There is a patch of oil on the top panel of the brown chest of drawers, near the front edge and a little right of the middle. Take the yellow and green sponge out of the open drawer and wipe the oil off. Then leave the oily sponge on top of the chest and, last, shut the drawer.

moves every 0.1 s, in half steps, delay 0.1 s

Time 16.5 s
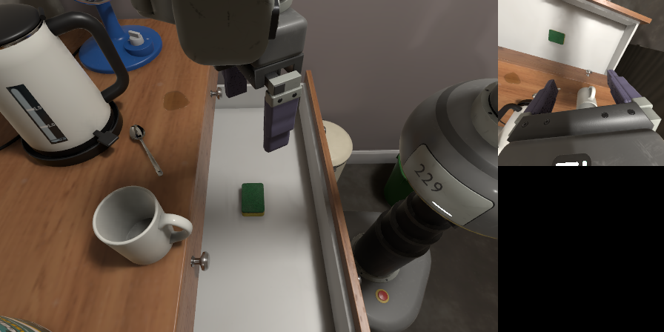C554 R499560312500600500545500411094e568454322

hold
R502504502500502500500
R501512504500506502500
R502530511501516504500
R501548516503526507500
R504566523505534507500
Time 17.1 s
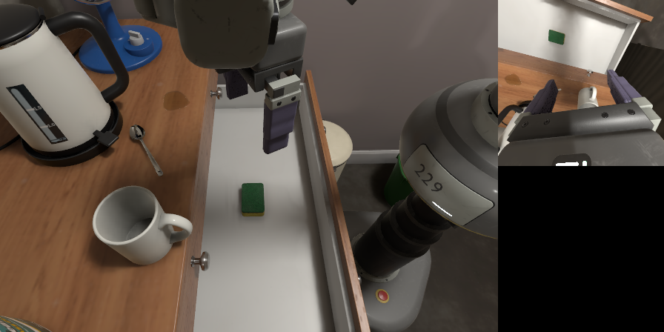C554 R499562312499600500542500409094e568454322

R503576527504540509500
R505582529504542511500
R504584531504544511500
R504586531504544511500
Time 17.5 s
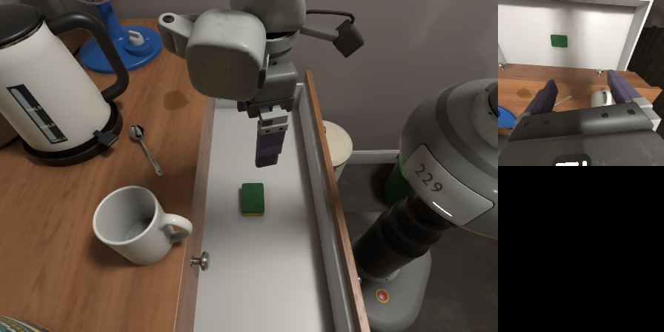C554 R500574316495600503521504402094e563457320

R504586531504544511500
R504586531506544511500
R506584532506544511500
R506584532506544511500
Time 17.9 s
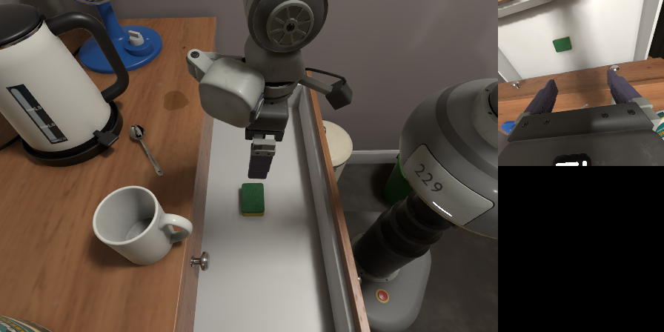C554 R500589322490599507494507400094e556462317

R506584532504544511500
R504584533504544511500
R506584534504544511500
R506586532506544511500
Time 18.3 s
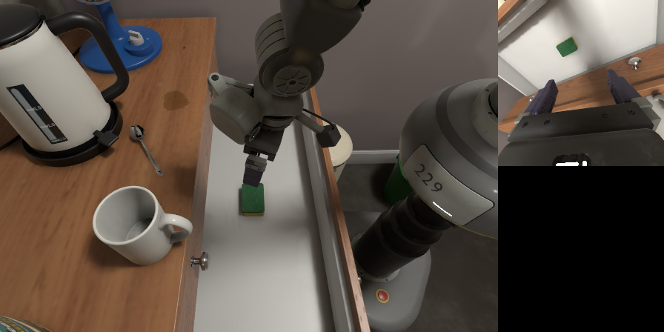C554 R501604327487598513468508406094e547471311

R506586532506544511500
R506586532506544511500
R506584534506544511500
R506584534504544511500
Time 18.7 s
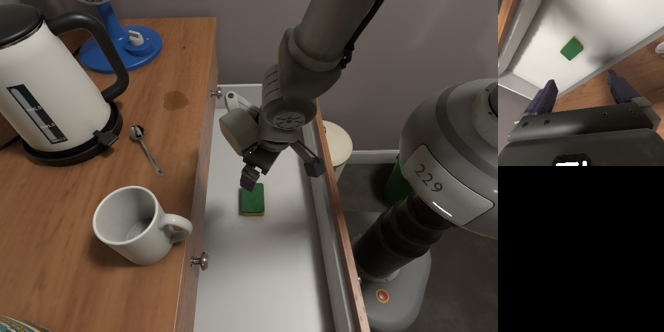C554 R502619333485597520444508418094e538483306

R506584532504544511500
R506586532504544511500
R506586532506544511500
R504588531506544511500
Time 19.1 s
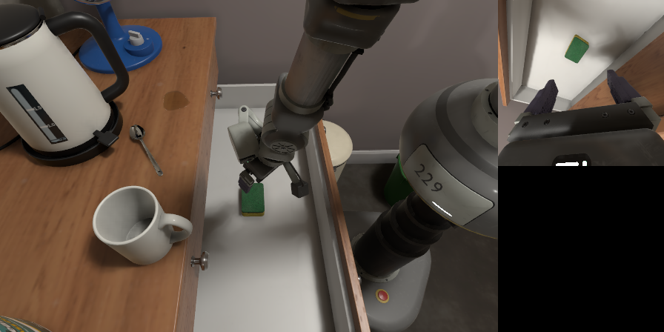C554 R503633338486595526424506436094e531497303

R504590531506544511500
R500594531504544511500
R498598530504544511500
R493604529504544511500
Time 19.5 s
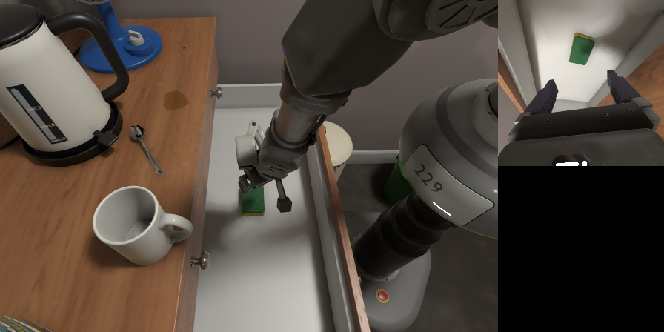C554 R504649344488594533409503458094e526514300

R486610530504542511500
R481610527504538511500
R477606524504534511500
R479588516502528509500
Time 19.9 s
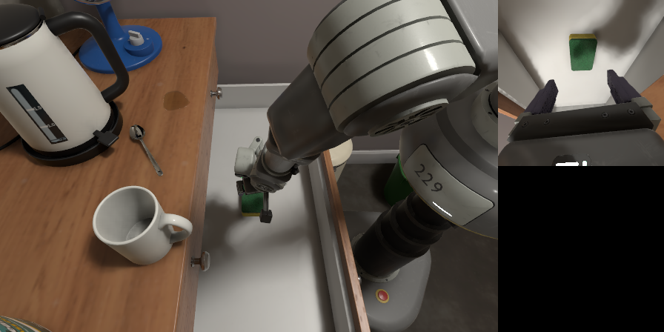C554 R502667349491592538401498483094e524536298

R484566511503520507500
R489538506501512504500
hold
hold
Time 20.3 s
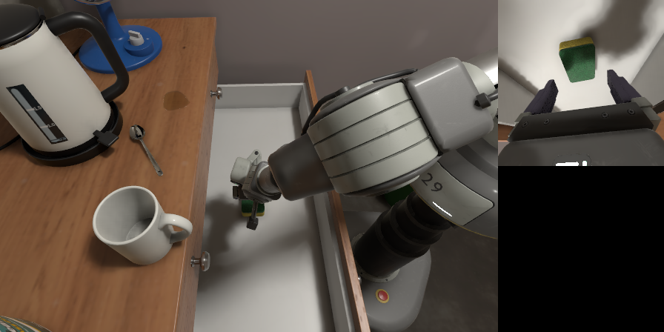C554 R499680351493591540400494497094e527553295

hold
hold
hold
R499510504
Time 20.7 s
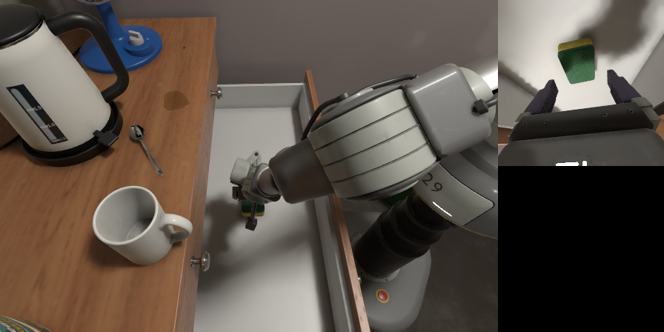C554 R498681352493591540400494498094e528554295

R500522510
R501544518
R503560525
R501564525
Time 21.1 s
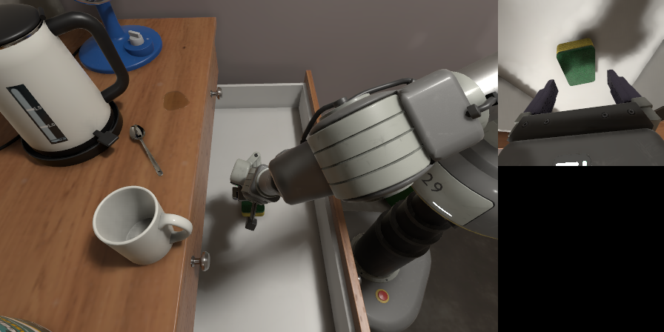C554 R498684353493591541400494497094e528557296

R502556523
R501544516
R502534513500500500460
R501522506500500500460
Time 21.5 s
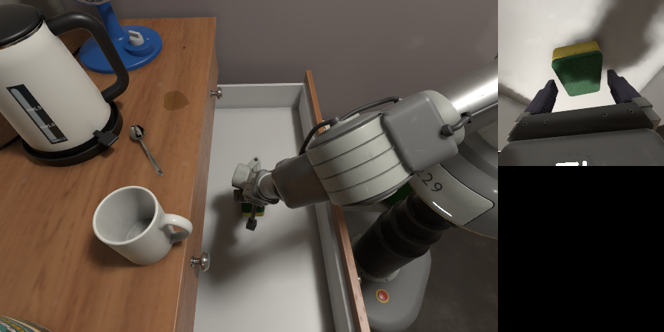C554 R499694357493591541400494497094e530568300

R499512504500500500460
R498502502500500500463
hold
hold
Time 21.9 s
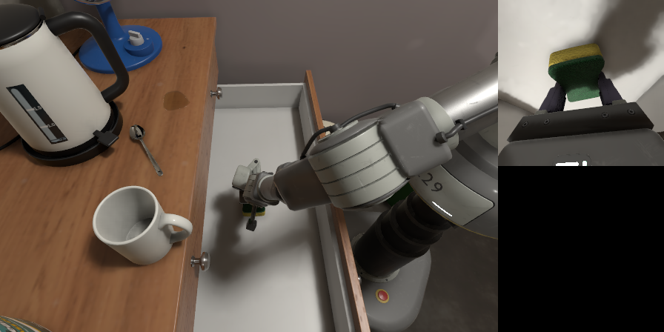C554 R499697358494591541400494498057e531571301

hold
hold
hold
hold
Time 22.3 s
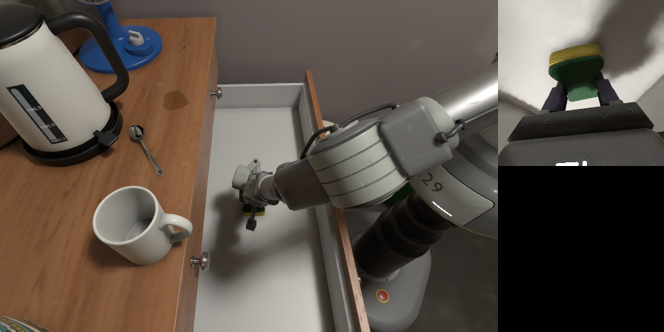C554 R499697358494591541400494498053e531571301

R502488500500496500500
R504472501500490500500
R506440501500482500500
R508410501500474500500
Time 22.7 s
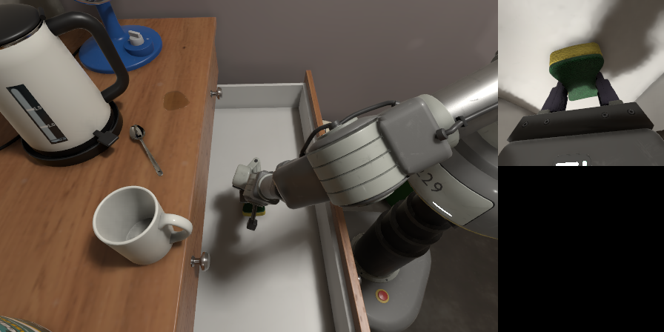C554 R499695358493591541400494496053e530569301

R507382505500466500500
R504368509500460500500
R501362514500456500500
R499360518498454500500
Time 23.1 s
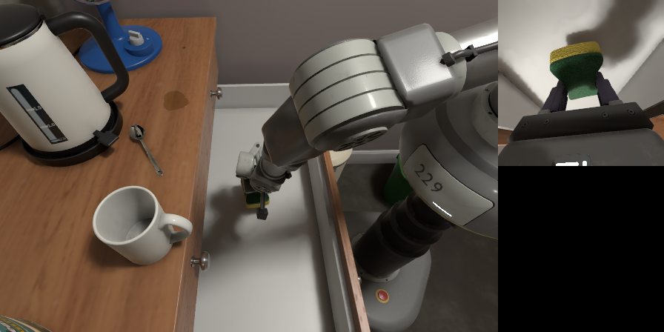C554 R500678359485591539403494478053e522546309

R498360522498454498500
R498360524498454498500
R500362524500454498500e525358562
R500362524500454500500e537360562
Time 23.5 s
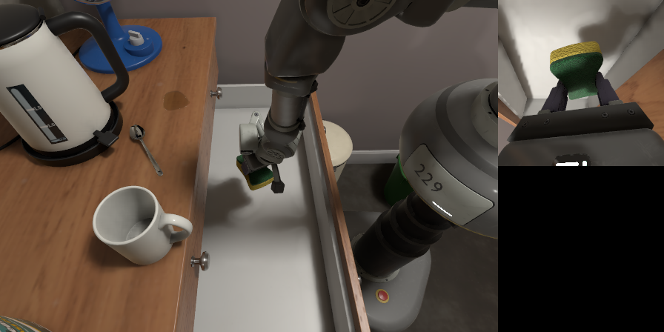C554 R499654362475591533412494452053e521519322

R500362524500452500500
R498360524500452500500
R498360524500452500500
R498362524500454498500
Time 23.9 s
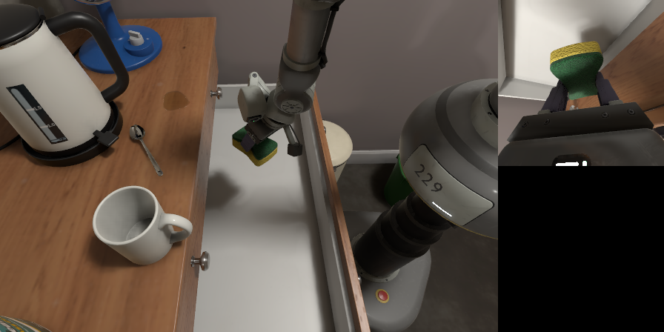C554 R499631366467591525429494430053e528495332

R491370527498454498500
R476382530498454498500
R452404538498452500500
R426428545500452500500
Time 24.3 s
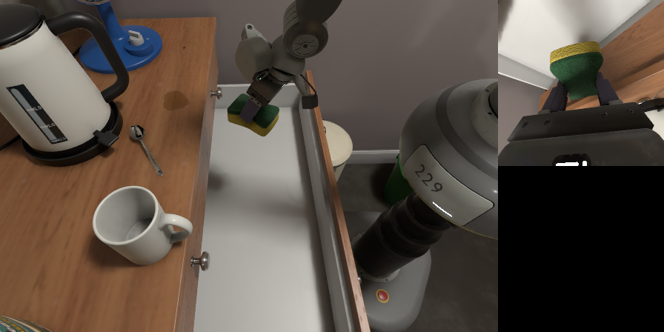C554 R498609369462591515450494413053e544475345

R401460551500454500500
R382486555500460500500
R371504557500462500500
R369510557500466502500
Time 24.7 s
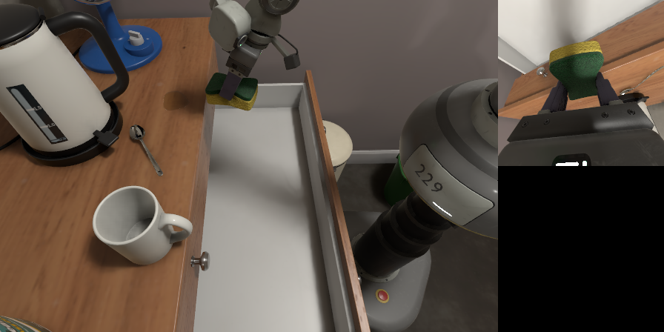C554 R483600377460591505476494403053e553476366

R378512554500468502500
R389512548498470502500
R416510537498476502500
R442508526500484502500
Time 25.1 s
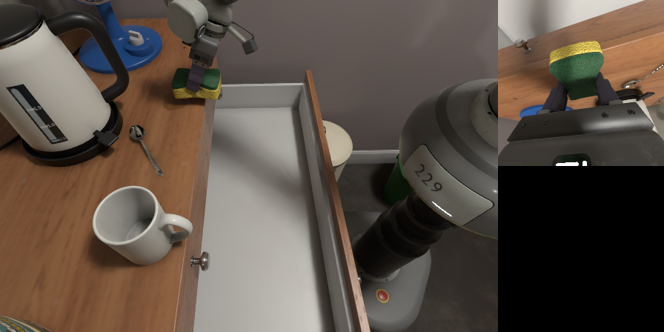C554 R462602386460592497495494400053e551494384

R471504515
R487502506
hold
hold
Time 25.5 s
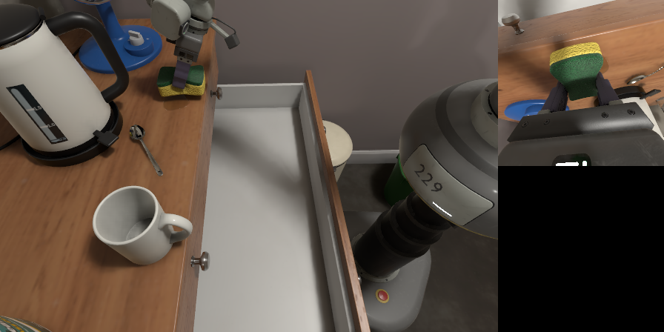C554 R455603389460591494502494400053e549503387

hold
R496510501
R490522500
R484534499
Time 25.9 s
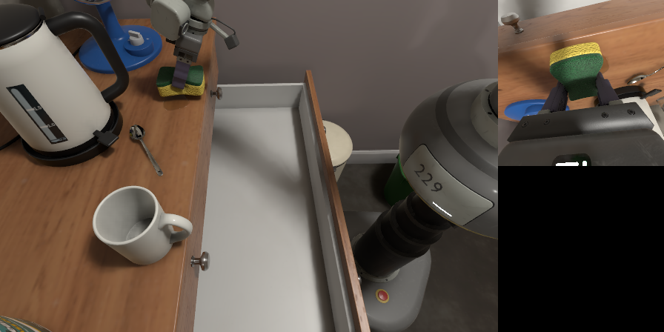C554 R455603389459591494502494400053e549503387

R481538494
R486530479
R492518458
R496512436
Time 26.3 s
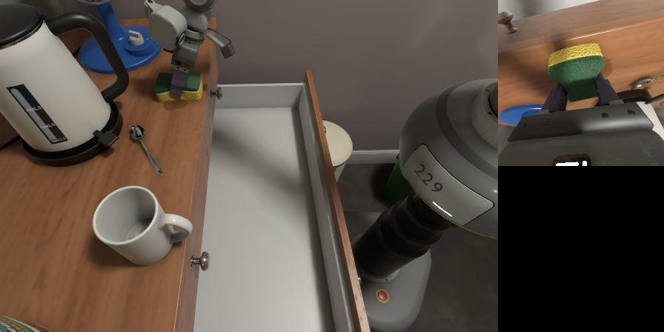C554 R452608389460591494502494400053e546508386

R496510424
R498508426
R497508440
R495508473
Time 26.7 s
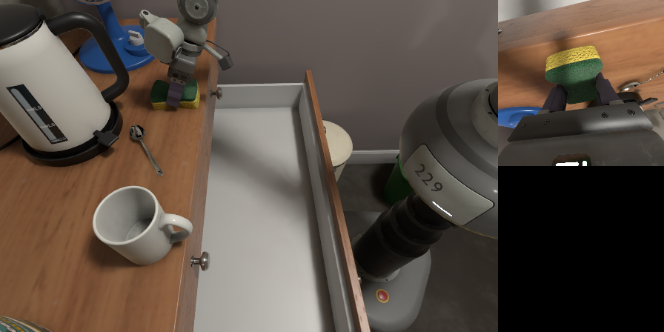C554 R451609379459591495502495400053e543505380

R496508511e505522519
R496506544e515534539
R498506565e520538546
R502506578e521534541
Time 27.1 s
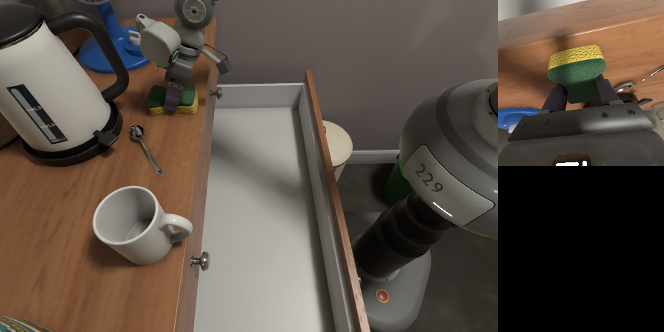C554 R450609378459591494503494400053e543506381

R507508583500500500500e521532539
R515506584
R519506581
R520506569
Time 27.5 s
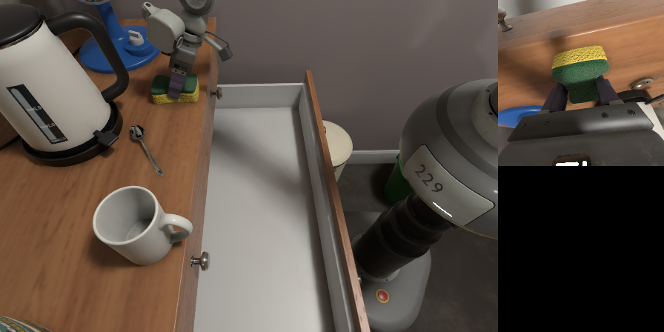C554 R451609390459591493503493400053e547511388

R519508552
R512506535
hold
hold
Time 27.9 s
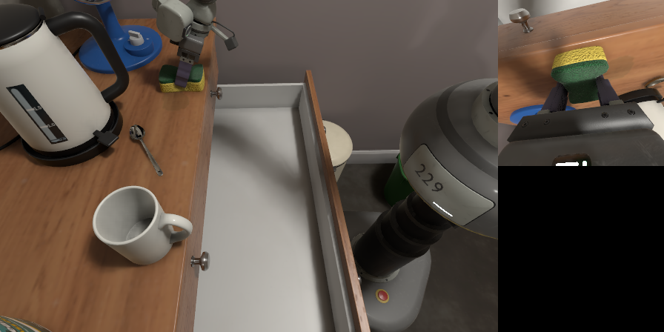C554 R454609399459591493503493400053e550513392

hold
hold
R498506491
R494508477
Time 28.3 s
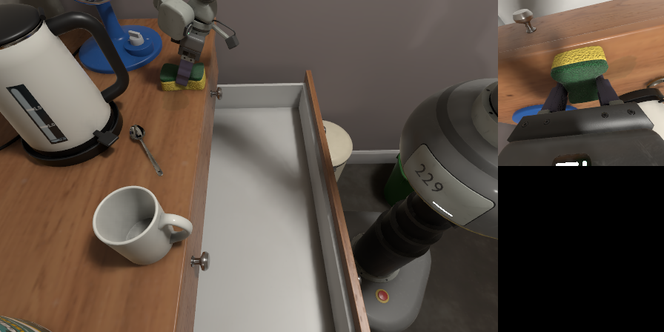C554 R454609400459591493503493400053e550513393

R488508455
R484508434
R485506418
R491508409
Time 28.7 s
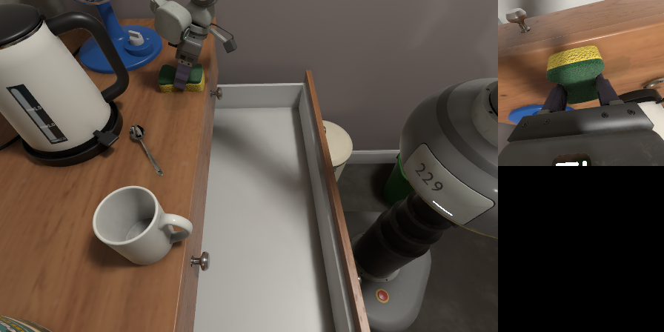C554 R452609395459591494502494400053e548511389

R495506409
R499508410
R501506417
R502508425
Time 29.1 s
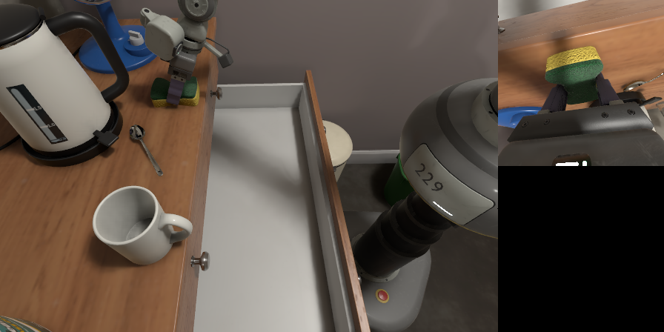C554 R451609381459591494502495400053e543506382

R500506455
R496508487
R497506528
R496506552
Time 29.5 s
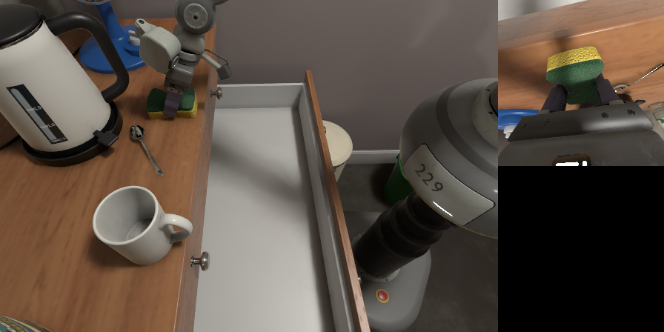C554 R451609373459591494502495400053e541503377

R498506575
R500506586e522540547
R502508588
R505508591
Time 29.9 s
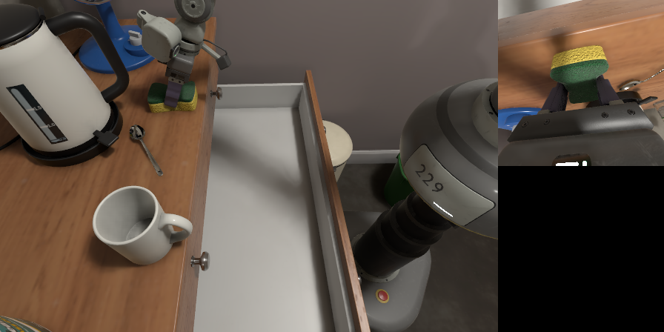C554 R450609382459591492503493400053e544508383

R512508590
R514506586
R517506572
R514506557
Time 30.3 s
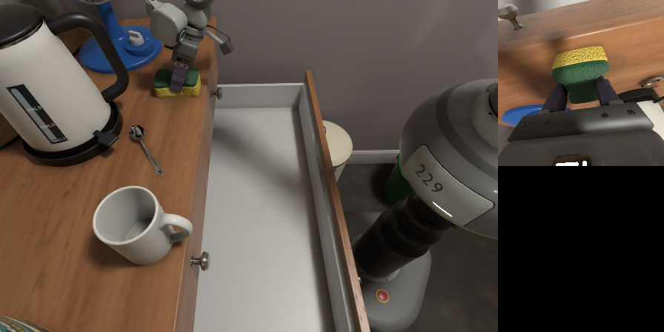C554 R451609396459591492503493400053e548514390

R509508536
hold
hold
hold
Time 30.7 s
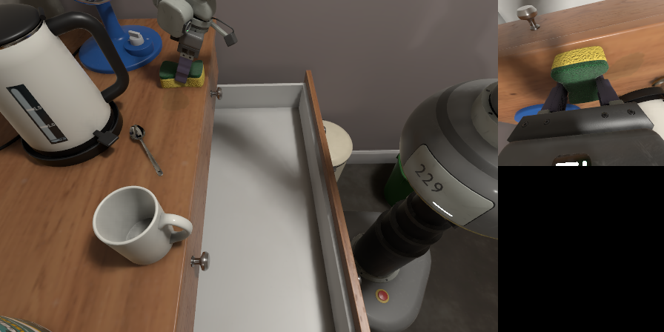C554 R453609403459591492503493400053e550516393

R503506505502500498531
hold
hold
hold
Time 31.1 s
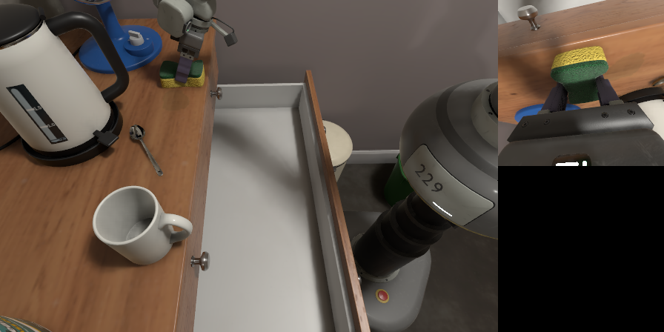C554 R453609403459591493503493400053e550516393

hold
R501506504
R502498500
R506488501
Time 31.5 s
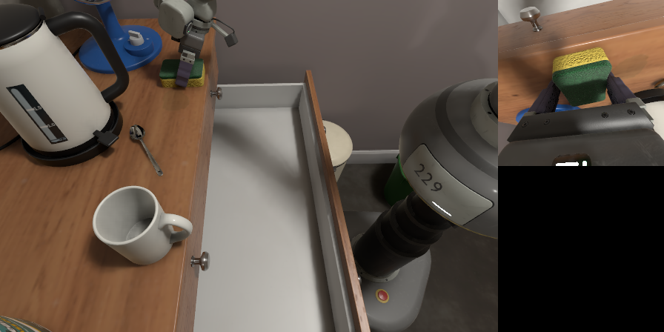C554 R453610404459591493503494400084e550516393

R512474502
R522452504
R534434504
R554434506
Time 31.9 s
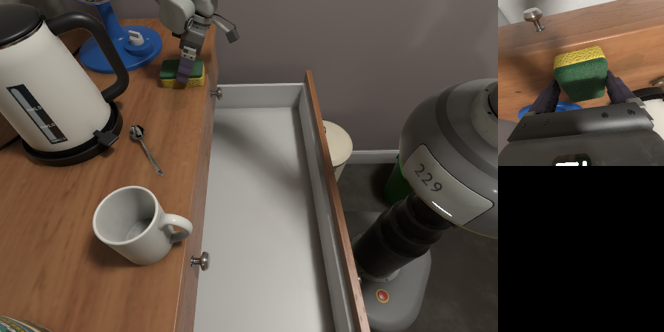C554 R455607404459591493503494400084e552513393

R577446504
R602472501e577430525
R620494498498500500460
R629520494500500498460
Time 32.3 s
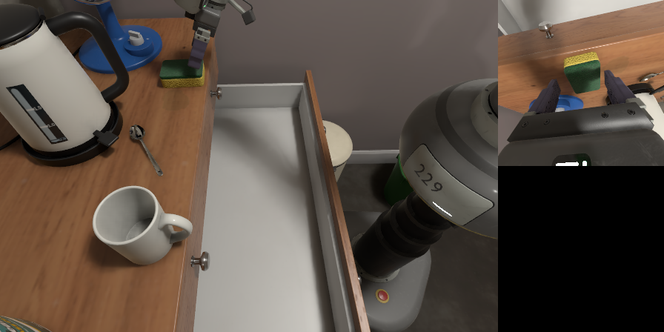C554 R466597405459591494503495400084e561500396

R632538492500500498460
R627556487
R625566487501502496460
R621570486501502496460
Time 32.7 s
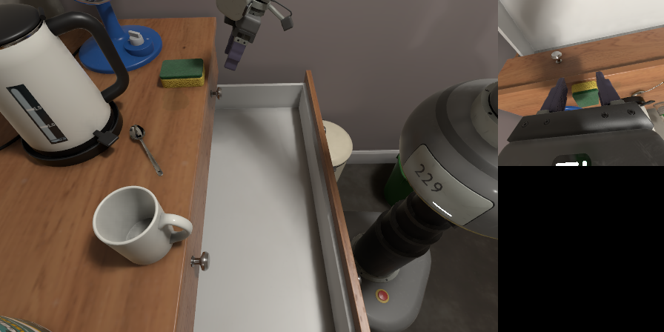C554 R488602403459591495503495400045e573491398

R619570484501502496474
R619568484503500496500
R621570486
R619570486503500496500
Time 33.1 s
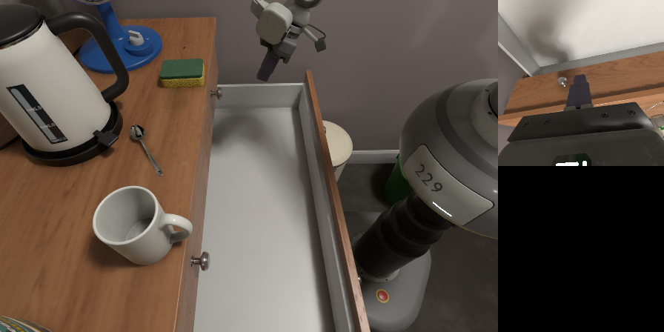C554 R508614401460592496501496400000e576488398

R619570486
R619568486503502496500
R619568484
R619568486503502496500
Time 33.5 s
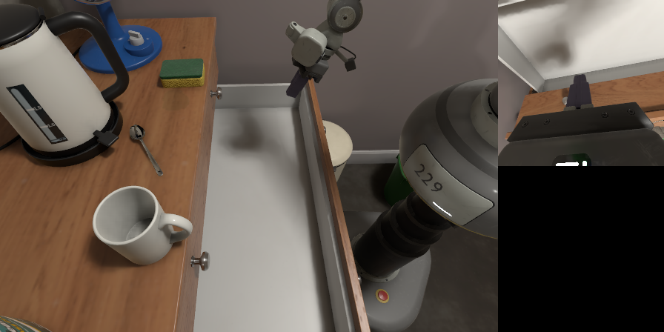C554 R528626398461592497501497400000e574490398

R619570486
R618570488503500496500
R617572485503500496500
R608578486503502496500
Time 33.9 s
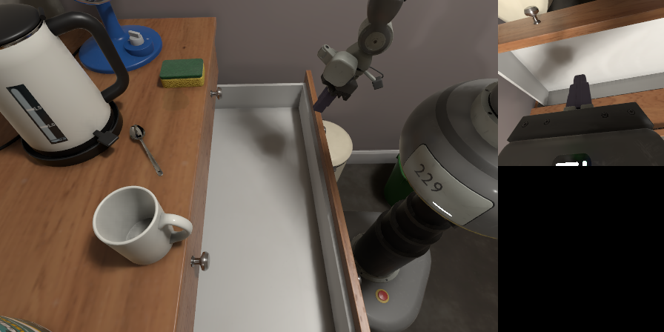C554 R548638396462593498501498400000e572499402

R596586487503502496500
R569596491
R542602494
R511604494
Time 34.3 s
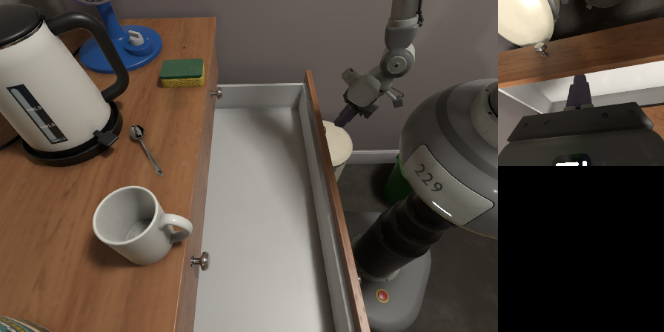C554 R565652393463593500500500400000e574515408

R493598497
R484578499
R486554499
R492528500
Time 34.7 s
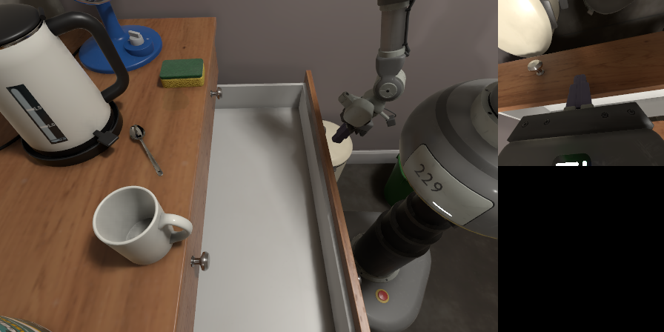C554 R566669393464593500500500400000e572533410

hold
hold
hold
R488500500
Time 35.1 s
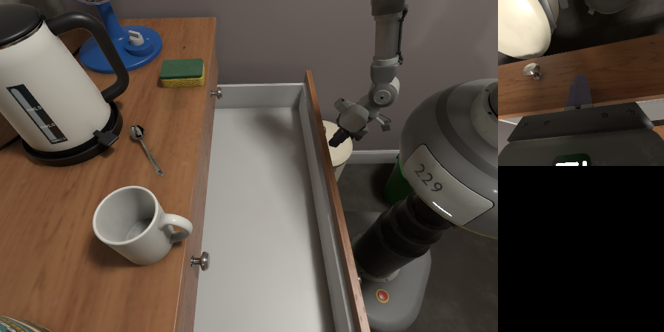C554 R565673393464593500500500400000e571536409

R474500499500500502500
R451500499499500504500
R433500498500500508500
R407500499500500512500
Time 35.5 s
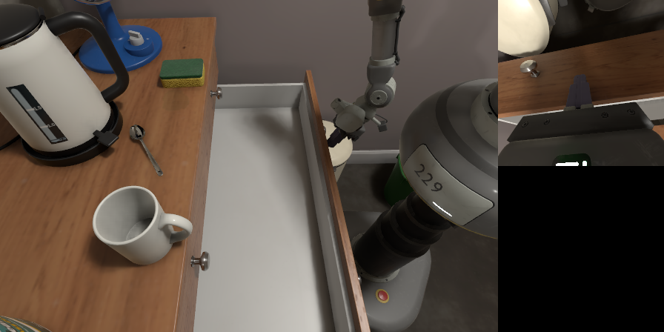C554 R561673393464593500500500400000e569536409

R374500499501500516500
R360500500501500518500
R360500500500500520500
R358500500500500520500
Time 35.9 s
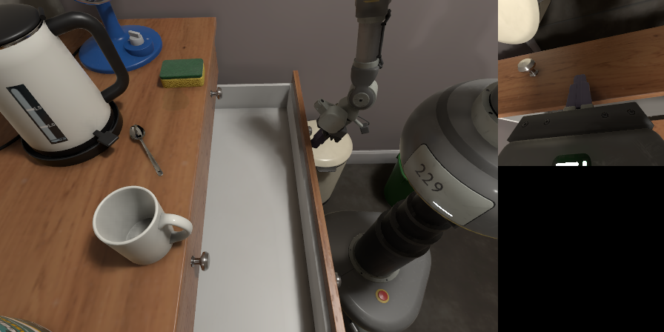C554 R546673393458591500499500400000e564537406

R360500498500500520500
R358498500500500520500
R358498498500500520500
R360498498500500520500e479528482
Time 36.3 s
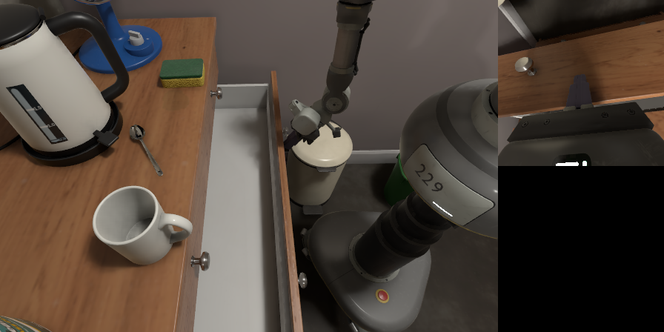C554 R524674393450586500500500400000e558539402

R360498498501500518500e477536479
R360498498501500518500
R360498500501500518500
R362496499500500520500
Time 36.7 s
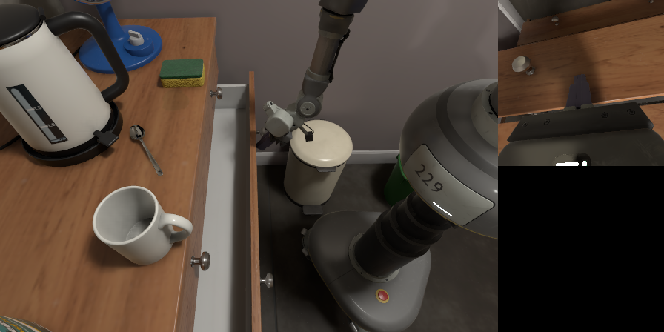C554 R502674393442581500500500400000e554544398

R368496500500500520500
R386496499501500516500
R407496499501500514500
R429496501
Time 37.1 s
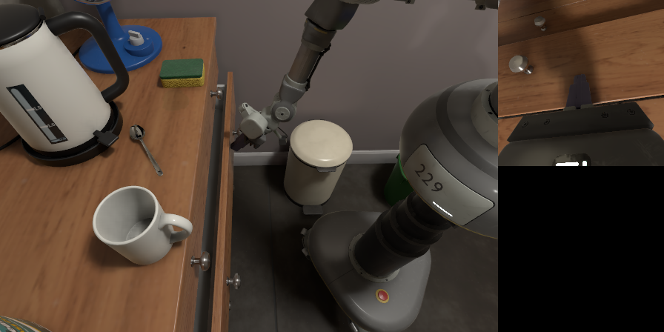C554 R481674393434576500500500400000e551552394

R443496500500500508500
R451496501
R455496500
R467496500
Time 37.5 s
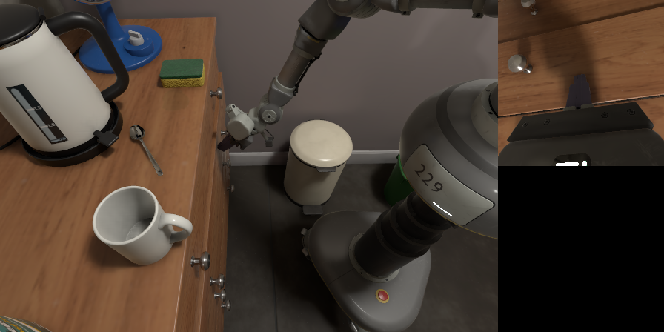C554 R471675393432573500500500400000e550556392

R480496500499500504500
hold
hold
R487494502
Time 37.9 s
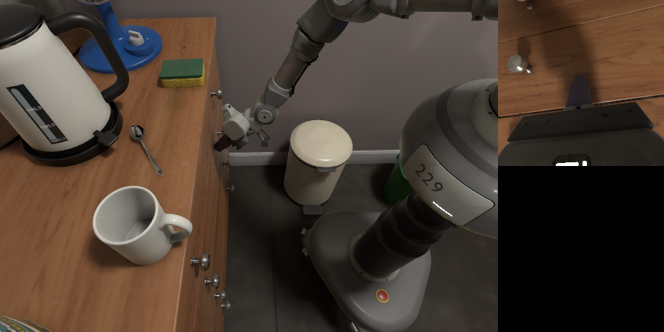C554 R469675393432573500500500400000e550558391

R487494502502500502540
R496492501502500502540
R508490501502500500540
R533484500501500496540
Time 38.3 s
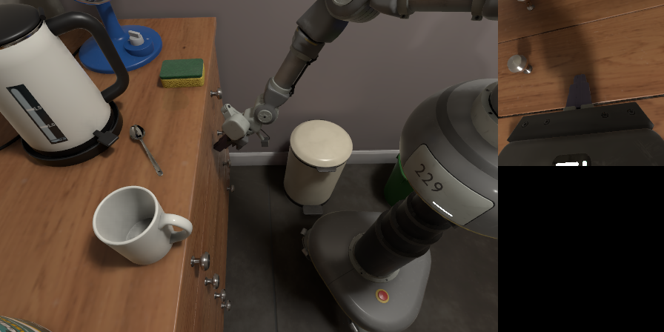C554 R469674393432573500500500400000e549557391

R558482503500500490540
R583478501499500486540
R591476503499500484540
R593476501501500484522
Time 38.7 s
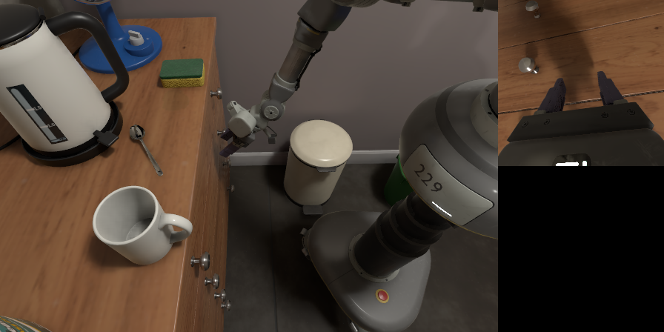C554 R476672393435576500500500400072e549550393

R585480502501500484500
R567484500501500486500
R547490501500500490500
R527494499
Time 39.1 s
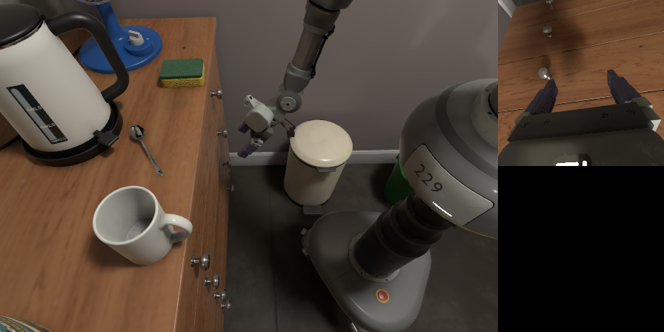C554 R491668393442581500500500400094e549539395

hold
hold
hold
hold
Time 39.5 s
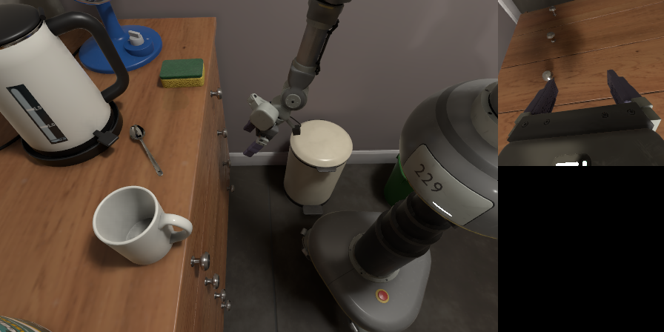C554 R494667393444583500500500400094e550537395

hold
hold
hold
hold
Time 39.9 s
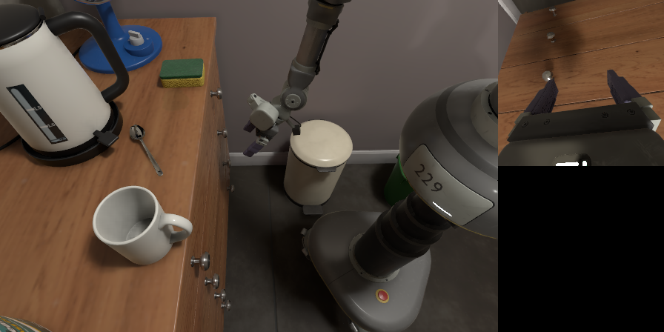C554 R494667393444583500500500400094e550537395

hold
hold
hold
hold
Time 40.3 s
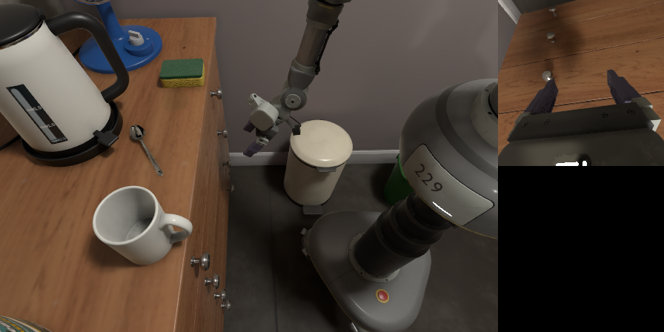C554 R494667393444583500500500400094e550537395

hold
hold
hold
hold
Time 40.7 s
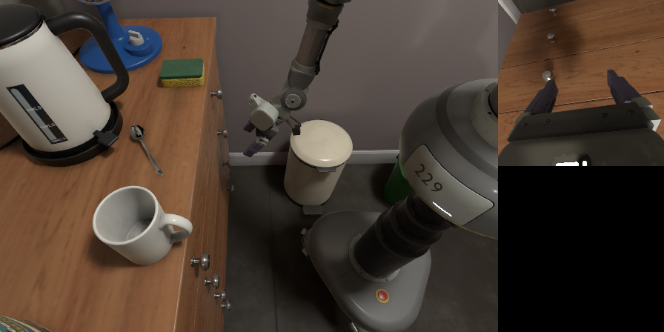C554 R494667393444583500500500400094e550537395

done
